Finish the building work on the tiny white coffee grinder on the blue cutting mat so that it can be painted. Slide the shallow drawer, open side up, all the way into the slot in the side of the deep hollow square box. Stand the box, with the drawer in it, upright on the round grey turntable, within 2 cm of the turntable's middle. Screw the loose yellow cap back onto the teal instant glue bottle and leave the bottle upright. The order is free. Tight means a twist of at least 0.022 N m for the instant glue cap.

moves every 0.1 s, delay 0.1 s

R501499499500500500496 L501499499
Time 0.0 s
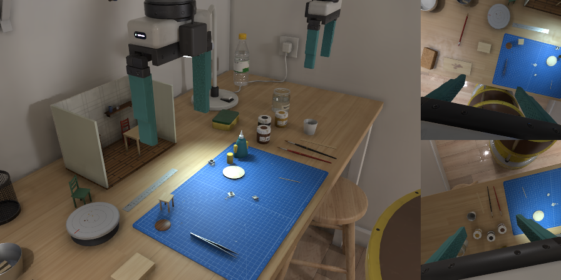C530 R573576485500600500443500418110e617475416 L490563370500600500557500582110e552467313

R498502496500496500500
R495506491500491501487
R489511483501483501500 L500500499
R485517476501474501489
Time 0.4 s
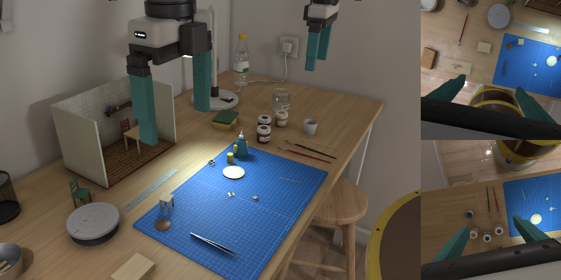C530 R571578483499600500452500412097e618475416 L490563370500600500557500582110e552467313

R480522470500467501500
R478525467500462502488
R476526464500460502500
R476527463500460502489
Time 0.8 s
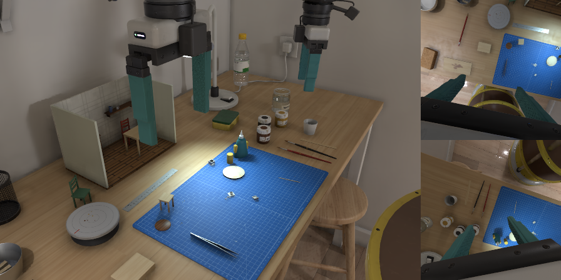C530 R562588470497600500502500400074e617474415 L490563370500600500557500582110e552467313

R476527463500459502500
R477526464499459502488
R477526464498460502500
R476527464498460502489
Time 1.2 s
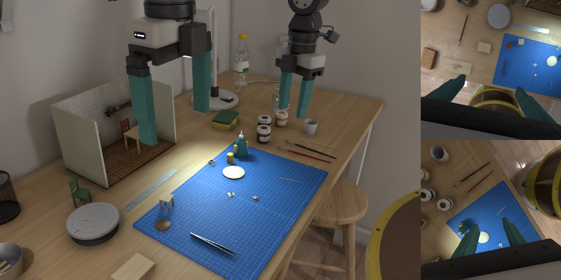C530 R551600454496600496561500420051e613477418 L490563370500600500557500582110e552467313

R476527463499460502500
R477527463498460502488
R477527463498460501500
R477527464498460501492
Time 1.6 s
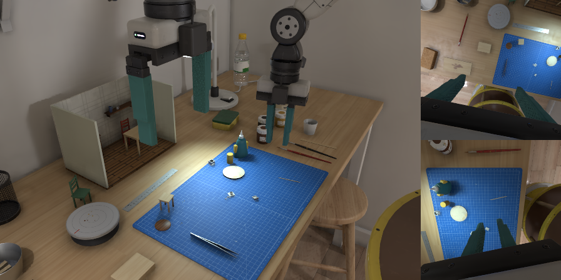C530 R541613438498600491596499470028e605484424 L490563370500600500557500582110e552467313

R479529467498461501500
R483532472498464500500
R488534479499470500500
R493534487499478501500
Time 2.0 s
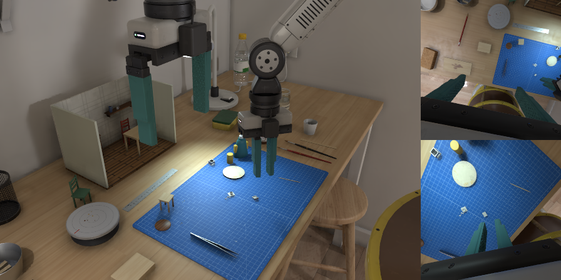C530 R532627425504599489596499527020e593495430 L490563370500600500557500582110e552467313

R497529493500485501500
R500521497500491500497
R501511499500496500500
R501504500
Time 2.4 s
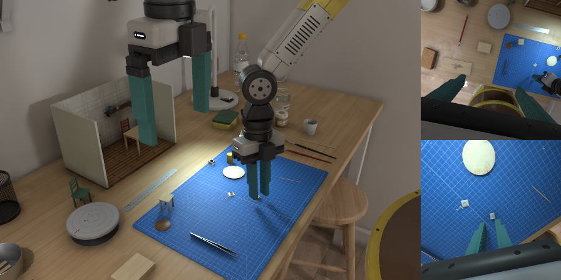C530 R530638422506599489589500546020e586505433 L490563370500600500557500582110e552467313

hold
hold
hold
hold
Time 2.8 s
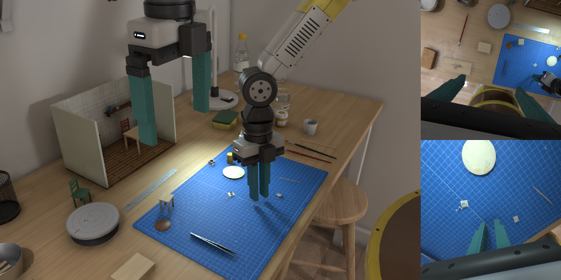C530 R530639422506599489589500547017e585505433 L490563370500600500557500582110e552467313

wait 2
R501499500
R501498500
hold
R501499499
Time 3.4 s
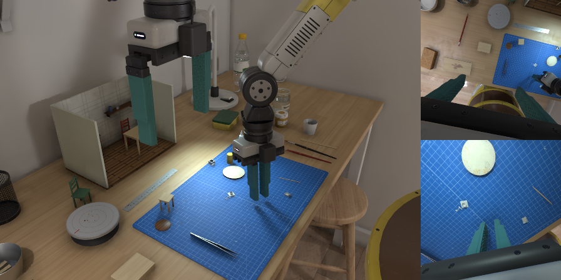C530 R531639422506599489589500546017e586505433 L490563370500600500557500582110e552467313

hold
hold
R502496500500499500500
R503491500500498500500
R510489501500497500500
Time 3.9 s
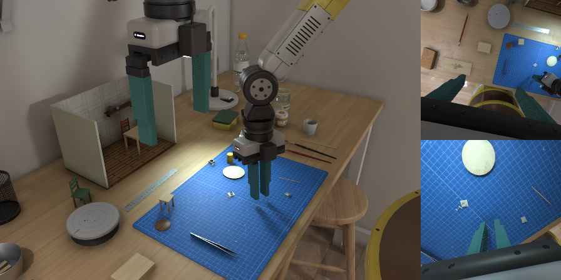C530 R531637423506599489588500547017e586505433 L490563370500600500557500582110e552467313

R521490502500495500500
R530493504500492500500
R537497505500491500500
R535502504500492500500
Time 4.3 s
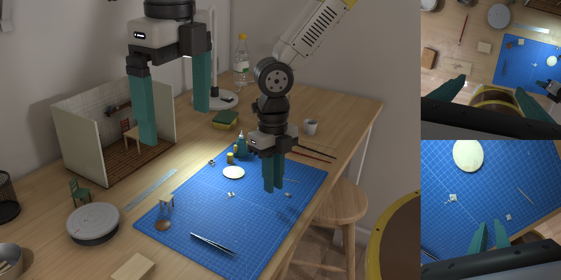C530 R541634424507599490583500555017e592500433 L490563370500600500557500582110e552467313

R529507504500494500500
R519510502500495500500
R509511501
R503508499
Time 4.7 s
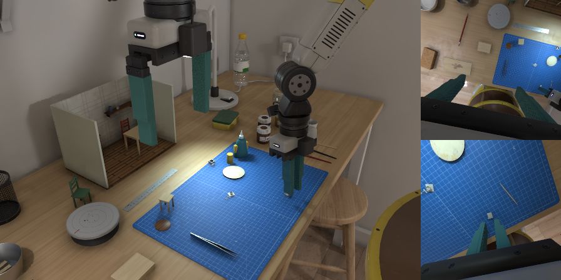C530 R551637426507599490578500563017e598498435 L490563370500600500557500582110e552467313

hold
hold
hold
R500503500
R500507500
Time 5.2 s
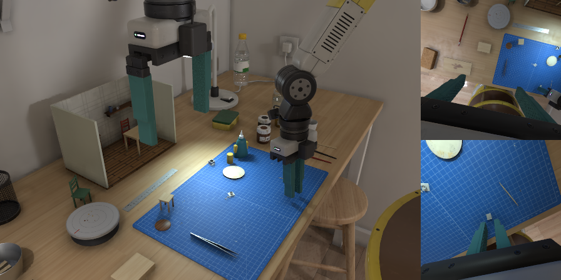C530 R552639426508599490578500563017e597499436 L490563370500600500557500582110e552467313

R500507500500500499500
R500505500
hold
hold
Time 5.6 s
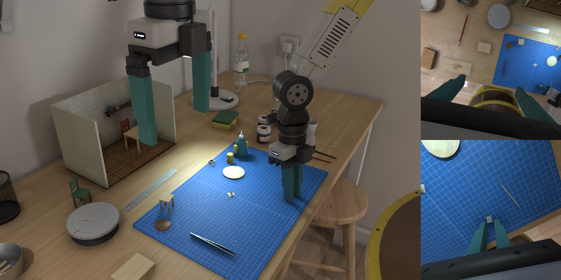C530 R551642426509599490578499563017e596502436 L490563370500600500557500582110e552467313

R501500499501500501497
R501500499
R501499499500500500500
hold
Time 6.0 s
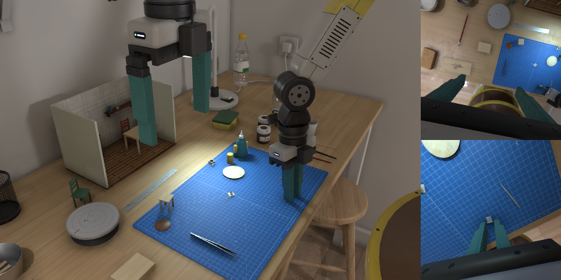C530 R551642426508599491578500563017e595501436 L490563370500600500557500582110e552467313

hold
R500499500500500500497
hold
R501500499500500500497
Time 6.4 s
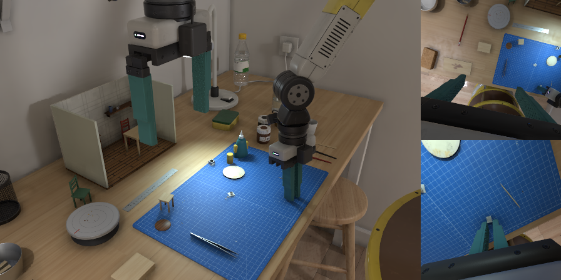C530 R551642426508599491578500563011e595501436 L490563370500600500557500582110e552467313

R501500499
hold
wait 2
R500492500
R499484500
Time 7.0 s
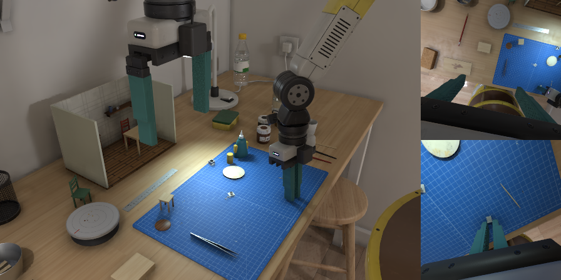C530 R551642426508599490578500563011e595502436 L490563370500600500557500582110e552467313

R495475504
R488471509501499500500
R476476518501498501500
R465485525500498501500
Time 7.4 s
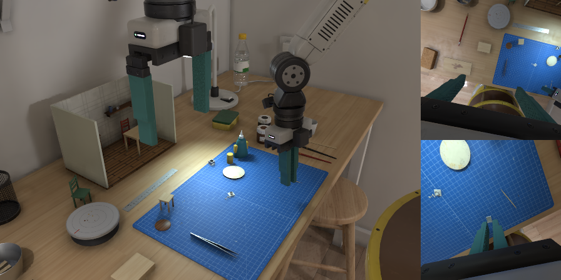C530 R547631429508599492577499564011e599497434 L490563370500600500557500582110e552467313

R460494529500498500500
R459499530501498500500
R459500530501498501500
R459499530501498501500
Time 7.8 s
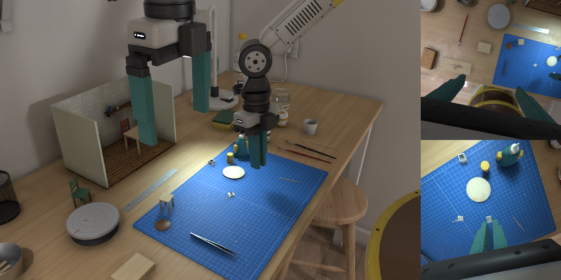C530 R529629442508599492575499566011e594505438 L490563370500600500557500582110e552467313

R460502529501498501500
R463506526502498501500
R472514521
R481521514501499501500
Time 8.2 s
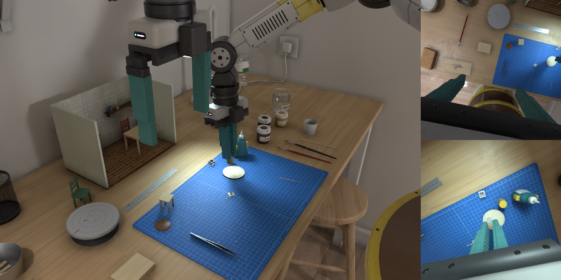C530 R512631455507599493573499568011e584518440 L490563370500600500557500582110e552467313

R490520507501499501500
R497515502
R500507500
R501502500
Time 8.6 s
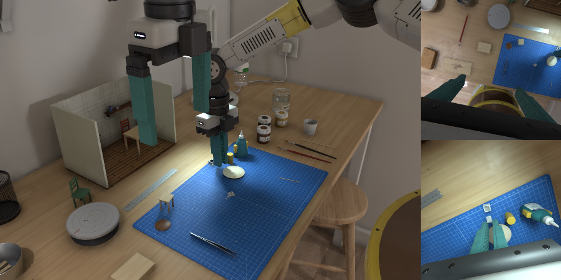C530 R509639457507600494573499569011e578527440 L490563370500600500557500582110e552467313

hold
hold
R501501500
R501503500
R501505500
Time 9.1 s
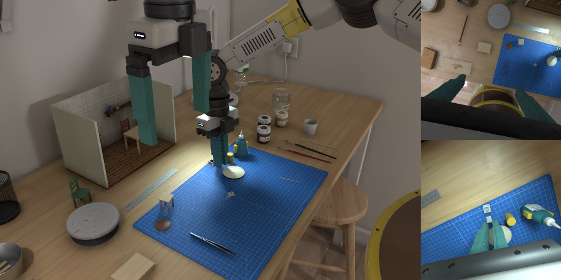C530 R509639458507600494573499569011e578528440 L490563370500600500557500582110e552467313

R500505500
R499503501
R498501501
R499500501
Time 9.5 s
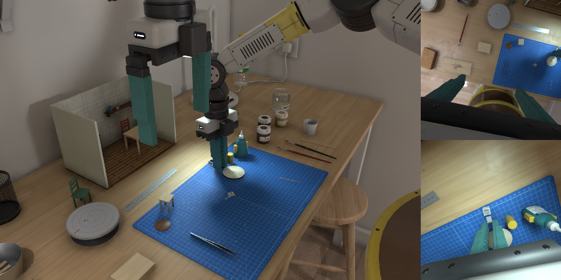C530 R508641458507600494573499569011e577529441 L490563370500600500557500582110e552467313

R499500501
R499499501
hold
hold
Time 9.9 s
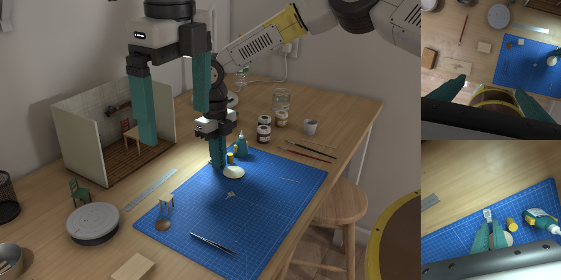C530 R507642459507600494573499569011e577530440 L490563370500600500557500582110e552467313

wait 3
R500499499
R500499500
R500499500
R500499500
R500500500
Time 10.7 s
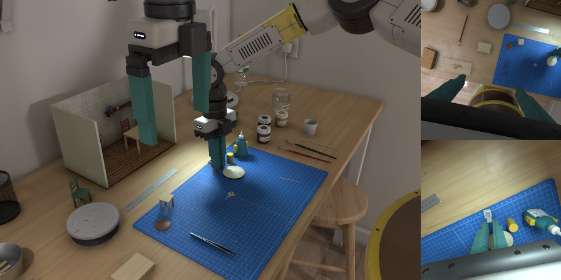C530 R507642459507600494573499569011e577531440 L490563370500600500557500582110e552467313

R500500500
R499499501
hold
R500499500
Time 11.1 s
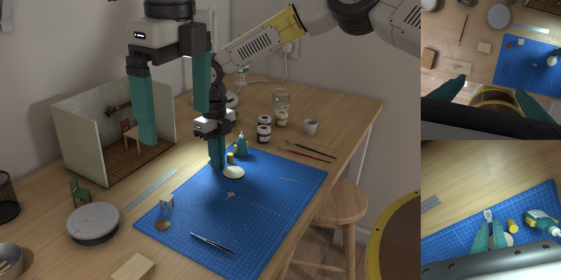C530 R507642460507600494573499569011e576531440 L490563370500600500557500582110e552467313

R500499500
R499499501
R498500502
R498500502
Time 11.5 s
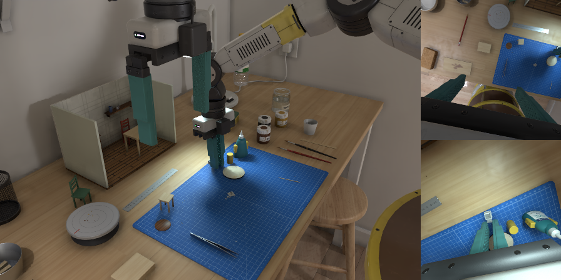C530 R506641460507600494573499569011e576532440 L490563370500600500557500582110e552467313

R499499501
hold
hold
R501499500500500500510
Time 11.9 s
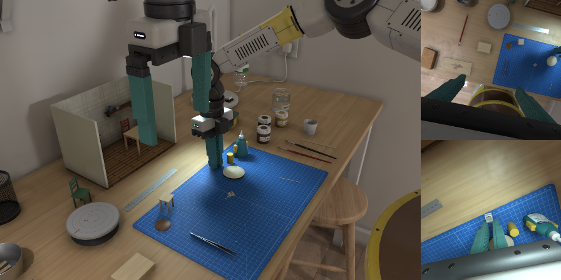C530 R505642461507600494573499569011e575533440 L490563370500600500557500582110e552467313

hold
hold
hold
hold
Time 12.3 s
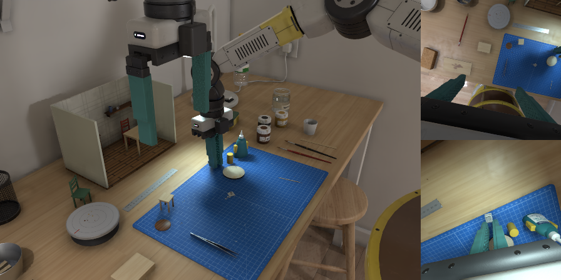C530 R505642461507600494573499569011e575533440 L490563370500600500557500582110e552467313

hold
R499497500502503502500
R497493502504507504500
R497491503503515503503
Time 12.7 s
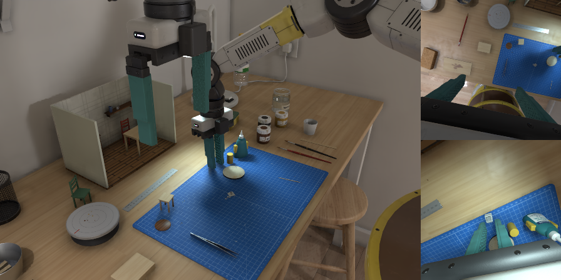C530 R505641461506600495574499567021e576532440 L490563370500600500557500582110e552467313

R497493503501524501500
R498496502498532499500
R499497501495538499500
R499498500494540499500
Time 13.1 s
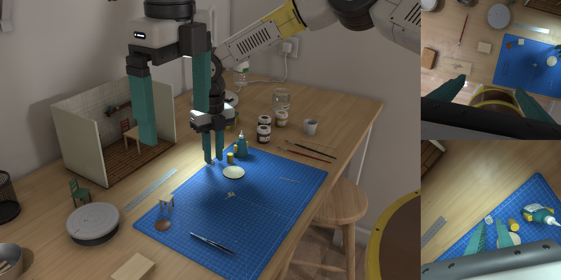C530 R503639463502600495592500538024e575529439 L490563370500600500557500582110e552467313

R498499499493541499500
R497499499492541501504
R498499500492541502500
R498500501493537503500
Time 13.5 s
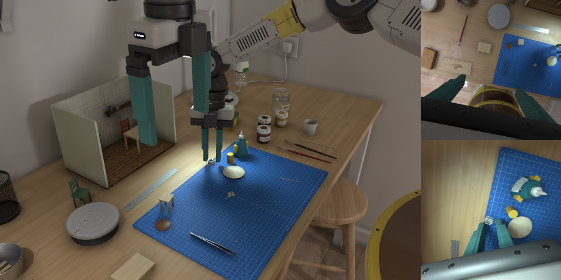C530 R502639463496599484597500477024e576530440 L490563370500600500557500582110e552467313

R497502500495530503500
R498504500497523502500
R499506499498516502500
R500505500499509501497
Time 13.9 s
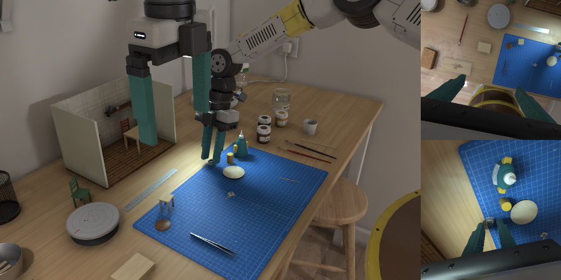C530 R501640463484597481576499435028e580528442 L490563370500600500557500582110e552467313

R501502500500504500500
hold
hold
hold
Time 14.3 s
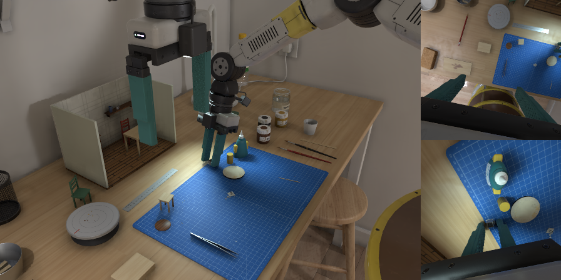C530 R501641463482597482570499428028e580528442 L490563370500600500557500582110e552467313

R501499499500500501497
hold
R501499499500500500497
hold
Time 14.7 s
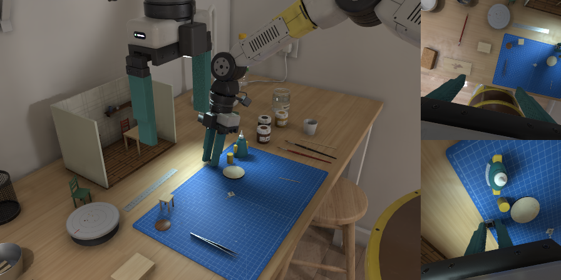C530 R501641463481597482570500428022e581528442 L490563370500600500557500582110e552467313

R500500499500500500497
hold
R501499499500500500497
hold
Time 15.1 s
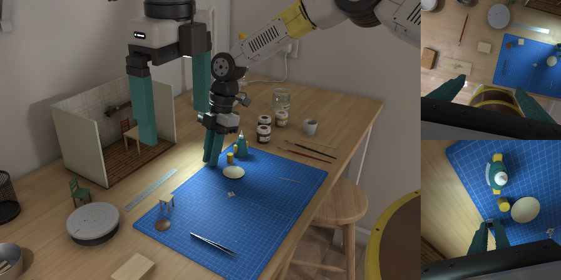C530 R501642463482597482570500428016e580528442 L490563370500600500557500582110e552467313

R501499500500500500497
hold
hold
hold
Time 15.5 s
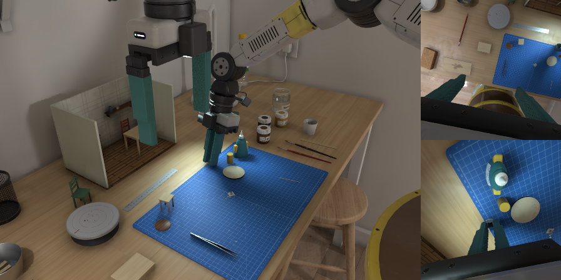C530 R501641463482597482570499428014e580528442 L490563370500600500557500582110e552467313

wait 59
R500498499 L501499498
R500492499 L500499492
R500483498501502500500 L499499484
R496474494501504500500 L499498473
R490469489500506500500 L498497464
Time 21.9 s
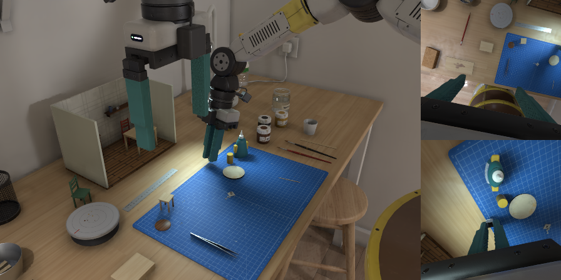C530 R501637463481597483568500427014e581526442 L489563366500600500557500582110e553467312

R480474479500508500500 L496497456
R470483469500509500500 L496497451
R465492463500509500500 L496497449
R464497464500509500500 L496497450
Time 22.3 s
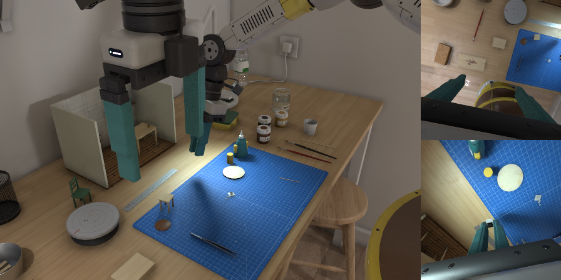C530 R490627453479597485559500419014e577518435 L487562346500600500557500582110e558464303

R464499463500508500500 L497498456
R464499463500508500500 L498498464
R464499463500509501500 L498498474
R465499463500509501500 L499499484
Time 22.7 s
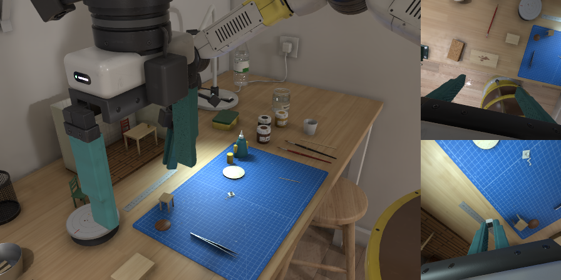C530 R474627437478597487548499412014e565519424 L486561328500600500557500582110e563463296

R465499463500508500500 L501499492
R464500463501508500500
R464500464501508500500
R465499464500508501500
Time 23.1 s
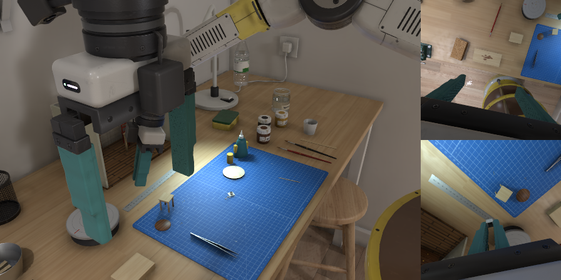C530 R457627420477597491536500407014e554524411 L485561325500600500557500582110e563463295

R466499465500509501500
R467501466500509501500
R472506471500508501500
R479510478501507500500
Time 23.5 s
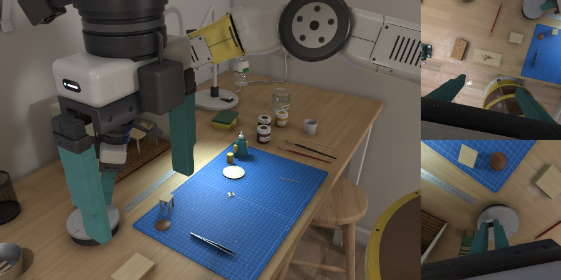C530 R442628405475597494524500403014e544534397 L485561325500600500557500582110e563463295

R489511487501505500500
R497511495500503501500
R500506500
hold
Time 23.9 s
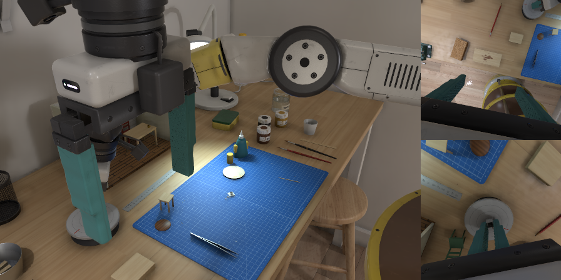C530 R437633400475597496517500401014e539545390 L485561325500600500557500582110e563463295

hold
hold
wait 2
R503499501
R504499501 L503498501
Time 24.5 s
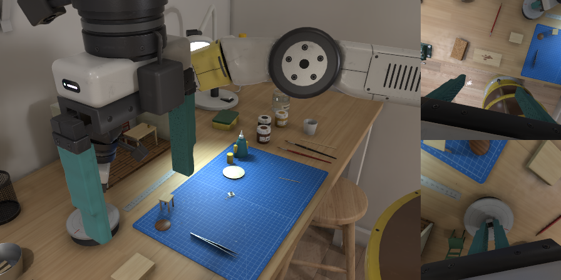C530 R437633400475597496517500401014e539546390 L485561325500600500557500582110e563463295

hold
L502499500
R502499500
hold
hold
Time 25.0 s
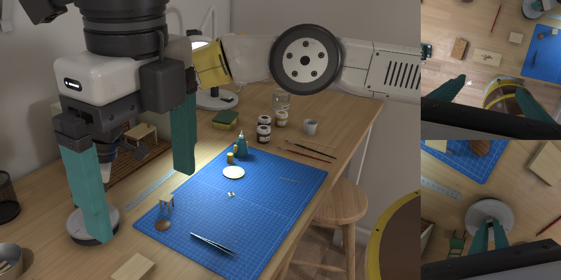C530 R438633401475597496517500401014e539545390 L486561325500600500557500582110e564462295

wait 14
R502501500
R502502500
R502502500
R502501500500500500513
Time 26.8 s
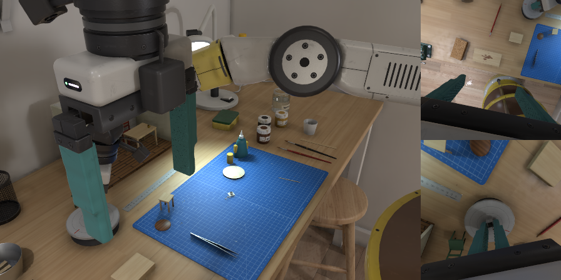C530 R438634400475597496517500401014e539545390 L486561325500600500557500582110e564462295

hold
hold
hold
hold
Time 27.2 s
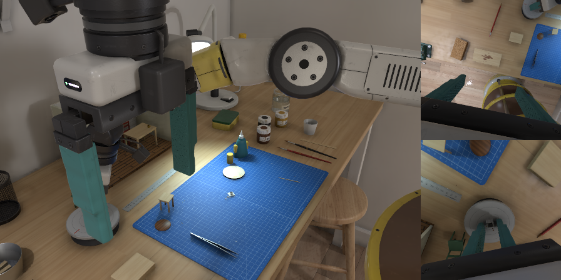C530 R438635400475597496517500401027e539546390 L486561325500600500557500582110e564462295

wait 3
R504492501500497499500
R507485504500493498500
R516483512501489498500
R528487520501487497500
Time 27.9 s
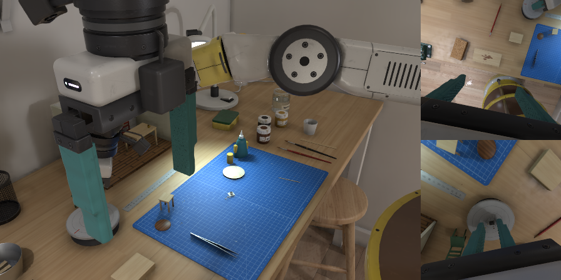C530 R439631402477597494524500403027e539545391 L486561325500600500557500582110e564462295

R537492528501487497500
R541497532501487497503
R543498534501488497500
R543499535501488496500e521484532
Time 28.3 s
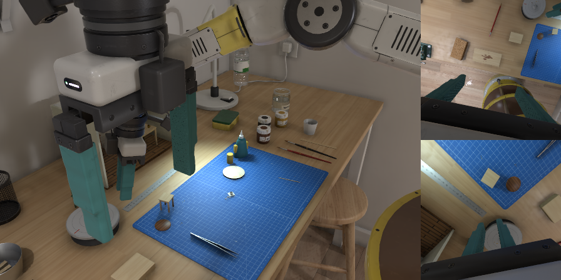C530 R455628414483598493543501410027e547530402 L486561325500600500557500582110e564462295

R543499535501487496500
R543499535501488497500
R542499534502488497500
R542499534502488497500
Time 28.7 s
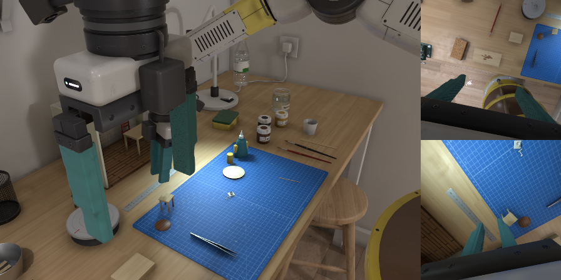C530 R473628430489599492559500419030e557522415 L486561326500600500557500582110e564462295

R543499535502488497503
R543499535502488497500
R542500534502487497500
R542500534503487497500
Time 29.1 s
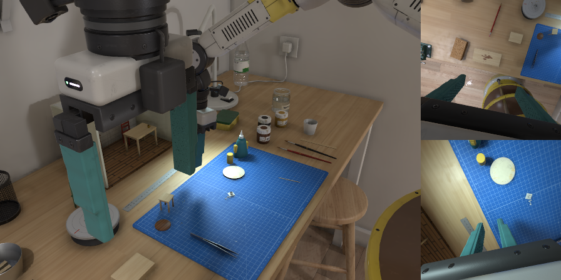C530 R489628444493600493571500430030e567516424 L486561326500600500557500582110e564462295

R542500534503488498500
R540499534503488498500
R535503530503488498500
R529507524502490498500
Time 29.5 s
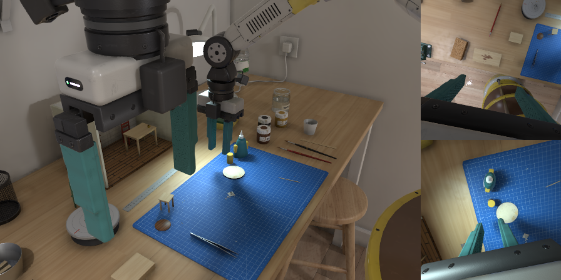C530 R509628461498600497585500447033e577512432 L486561326500600500557500582110e564462295

R519511514502492498500
R508511506502494499500
R503506501
R502501500500499500500
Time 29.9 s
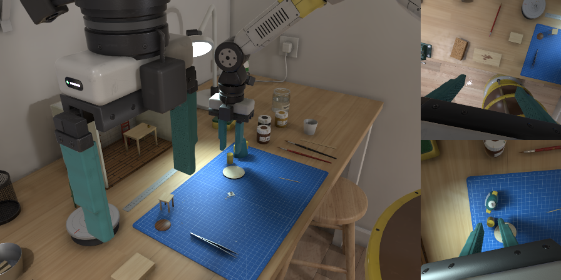C530 R515633466500600500590500457033e581513435 L486561326500600500557500582110e564463295

R501499500
hold
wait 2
R499499499
R499499498
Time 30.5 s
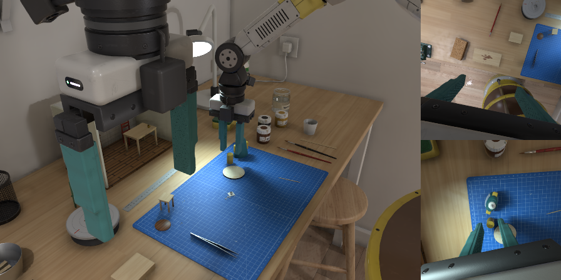C530 R516633466500600499591500458033e581514436 L486561326500600500557500582110e564462295

hold
hold
R500504500501500500497
R500509500501500500494
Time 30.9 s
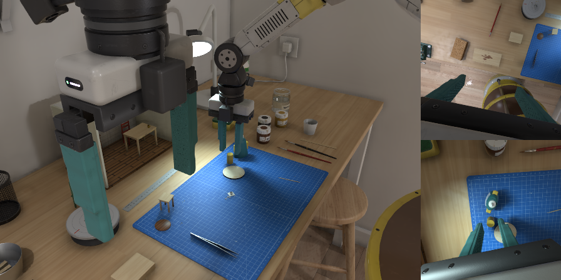C530 R515633466500600499591500458033e581514435 L486561326500600500557500582110e564462295

R501512499
R501513499
R501511499500500500494
R501508500
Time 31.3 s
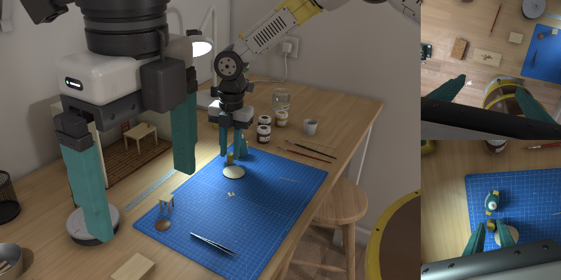C530 R515638466500600500591500458027e579517436 L486561326500600500557500582110e564462295

R501504500
hold
hold
R501499499500500500494
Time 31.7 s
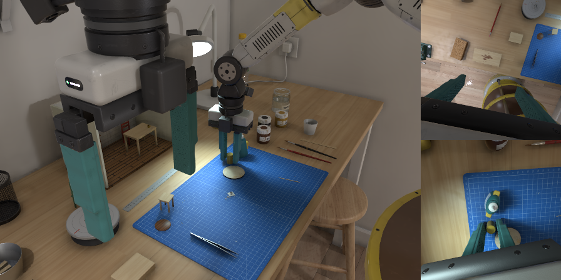C530 R515641466500600500591500458026e578518436 L486561326500600500557500582110e564462295

hold
R501499499500500500494
hold
R501499500500500500494
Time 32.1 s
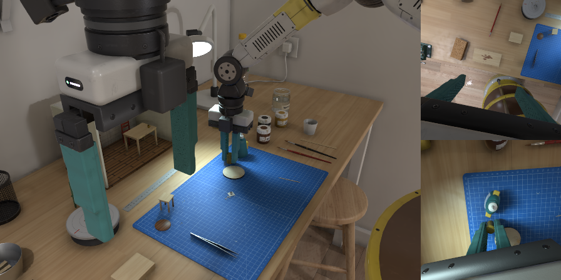C530 R515641466500600500591500458017e578518436 L486561326500600500557500582110e564462295

hold
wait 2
R500492499
R500482499
R501470499
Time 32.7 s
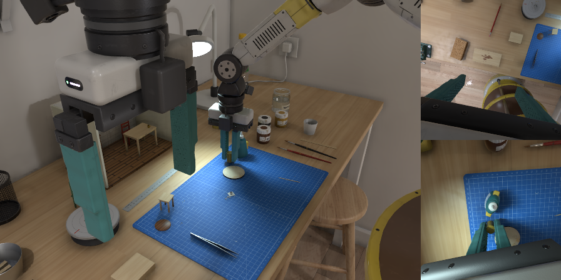C530 R515638466500600500591500457017e579518436 L486561326500600500557500582110e564462295

R502460500500498500500
R505453504500496500500
R509453509500494500500
R516468517500490500500
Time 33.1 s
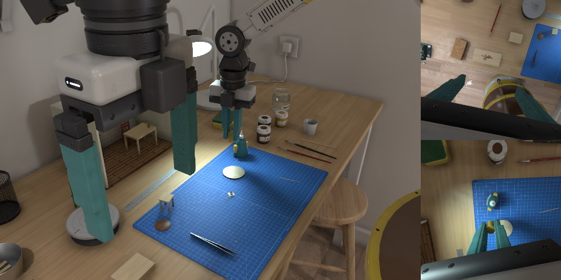C530 R516621467500600501592500461017e584508434 L486561326500600500557500582110e564462295

R521487522499487500500
R517502517499490500500
R509508509500494500500
R503506503
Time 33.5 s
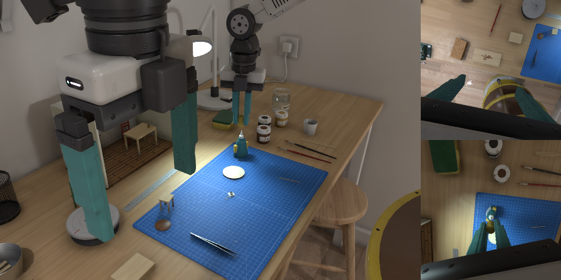C530 R523616475500600500597500476017e591505437 L486561326500600500557500582110e563463295

hold
hold
R501499499
R501501499
R501506500
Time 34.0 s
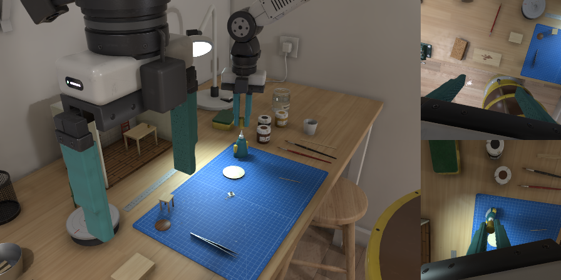C530 R523617475500600500597500477017e591506437 L486561326500600500557500582110e564462295

R502512500
R501514500
R501512499
R501509499
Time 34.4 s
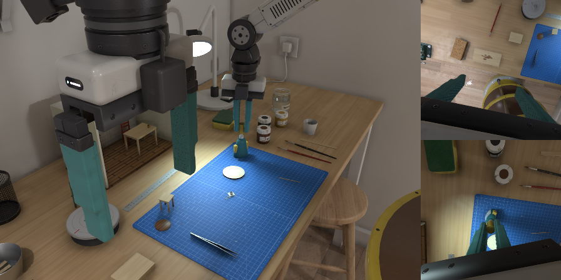C530 R524623475500600500597500477017e590508438 L486561326500600500557500582110e564462295

R501505499
hold
hold
hold
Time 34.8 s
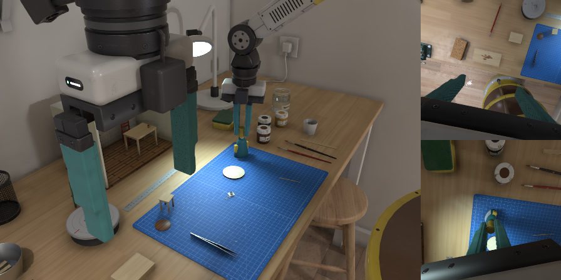C530 R524625475500600500597500477017e590510439 L486561326500600500557500582110e564462295

R500501499
R500502500
R501503500500506499500
R501504499500518500500
R501504499501529500500
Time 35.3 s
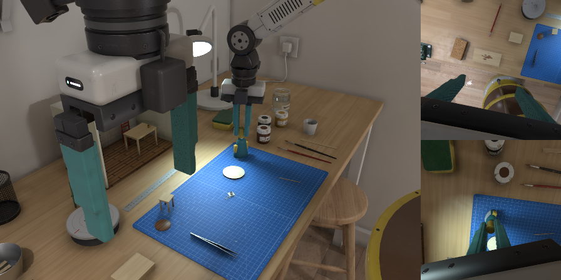C530 R523625475500600500596500474017e589510439 L486561326500600500557500582110e564462295

R502504500500539500500
R502504500500544500500
R502503499500546500500
R502503499500546500500
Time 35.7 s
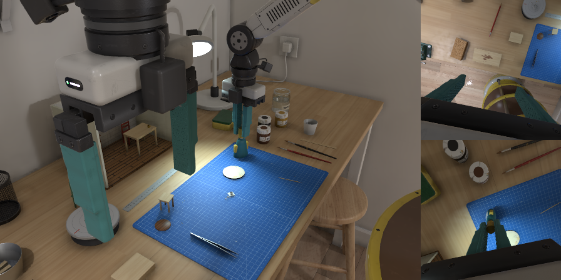C530 R523625475500600500569500428017e586508436 L486561326500600500557500582110e563463295

R502503499500546500500
R502503499500546499500
R502504499500547499500
R502504499500547500500
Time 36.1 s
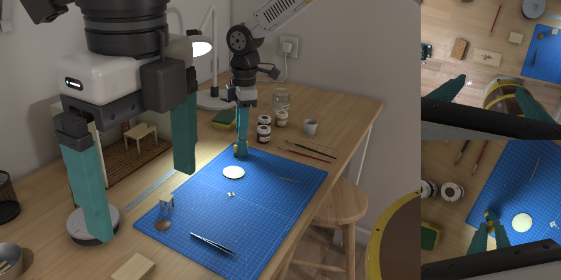C530 R523625475500600500507500400017e581507431 L486561326500600500557500582110e563463295

R502504499500546500500
R502504499499546500500
R502504499499546500500
R502503499500546500500
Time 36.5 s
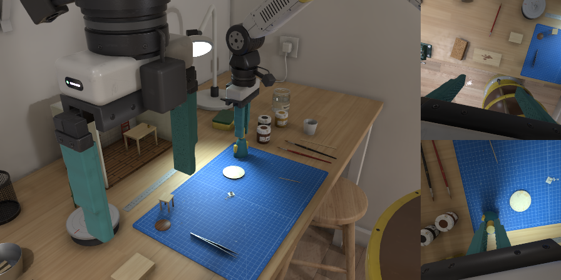C530 R523625475500600500441500419017e577506427 L486561326500600500557500582110e563463295

R501504499500546500500
R501504499500546500500
R501504499500547500500
R501503498500547500500
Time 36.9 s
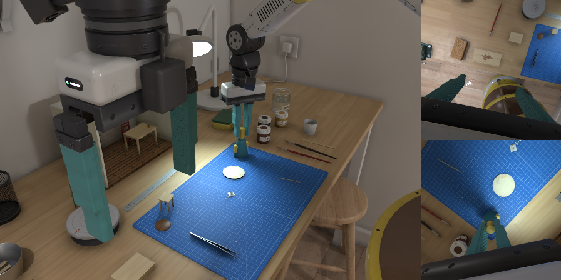C530 R523625476500600500403500476017e572506422 L486561326500600500557500582110e563463295

R501504499500546500500
R501504499500546500500
R501504499500546500500
R501503499500546500500
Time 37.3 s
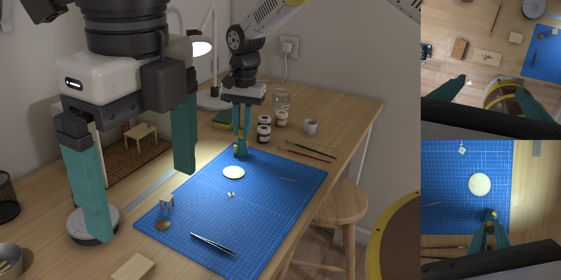C530 R523626475500600500410500544017e567507417 L486561326500600500557500582110e563463295

R501504499500546501500
R501504499500546501500
R501503499500547500500
R501503499500547500500
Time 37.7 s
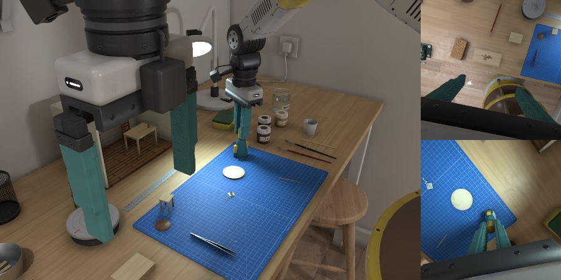C530 R524626475499600500459500591017e563509413 L486561326500600500557500582110e563463295

R501503499500546500500
R501503499500541500500
R501504499500532500500
R501504499500521500500
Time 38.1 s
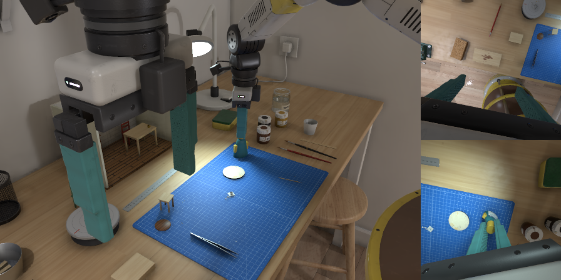C530 R524626475500600500524500597017e558512408 L486561326500600500557500582110e563463295

R501504499500510500500
hold
R502504499500501500500
hold
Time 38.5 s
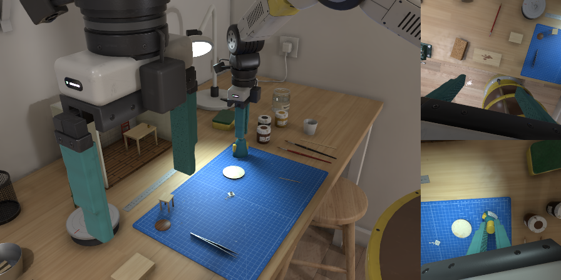C530 R523626475500600500542500591017e557512407 L486561325500600500557500582110e563463295

R501499500500500500515
hold
R501500500
hold
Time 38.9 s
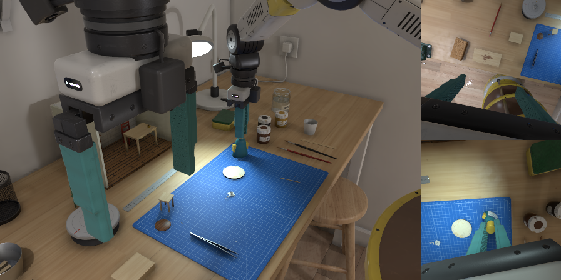C530 R523626476500600500542500591018e557512407 L486561326500600500557500582110e563463295

hold
hold
R501497499
R502492499
R502484499
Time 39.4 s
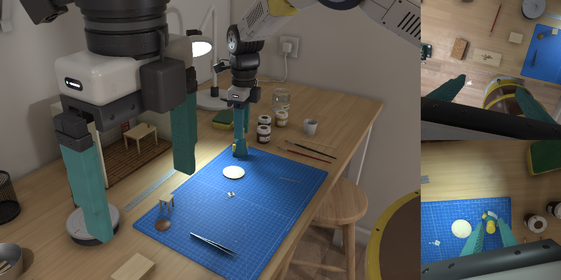C530 R523625475500600500542500591032e557512407 L486561326500600500557500582110e564462295

R502474499500501500500
R504465497
R512461492
R519464488
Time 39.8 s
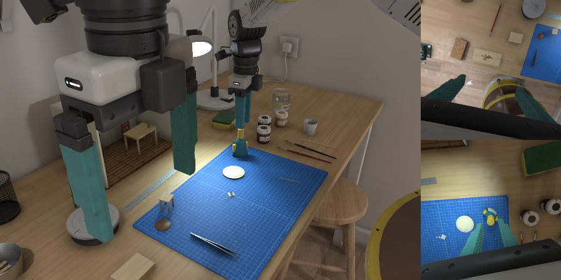C530 R524615475500600501543500590032e559506404 L486561326500600500557500582110e564462295

R522474484
R521484485
R515490489
R510494494
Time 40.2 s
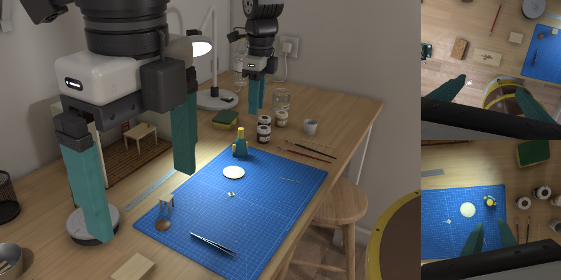C530 R533603469499600501543500590032e566494398 L486561325500600500557500582110e563463295

hold
R502498500
hold
hold
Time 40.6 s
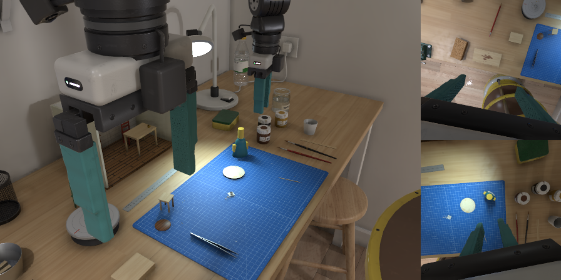C530 R535602467500600500543500590032e567492396 L486561326500600500557500582110e563463295

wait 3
R502500500
hold
R501499500
hold
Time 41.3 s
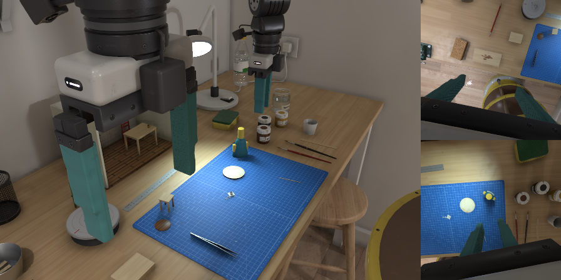C530 R535602468500600500543500590032e567492397 L486561326500600500557500582110e563463295

hold
hold
hold
hold
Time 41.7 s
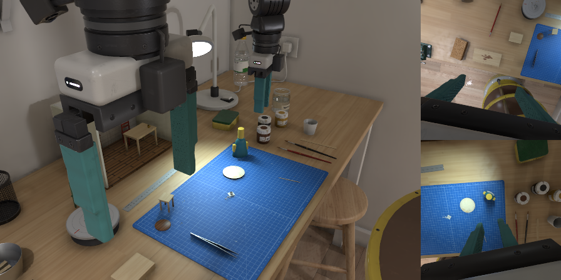C530 R535602468500600500543500590032e567492397 L486561326500600500557500582110e563463295

hold
hold
hold
hold
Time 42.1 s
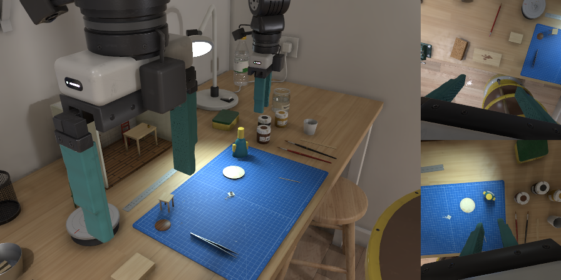C530 R535602468500600500543500590032e567492397 L486561326500600500557500582110e563463295

done
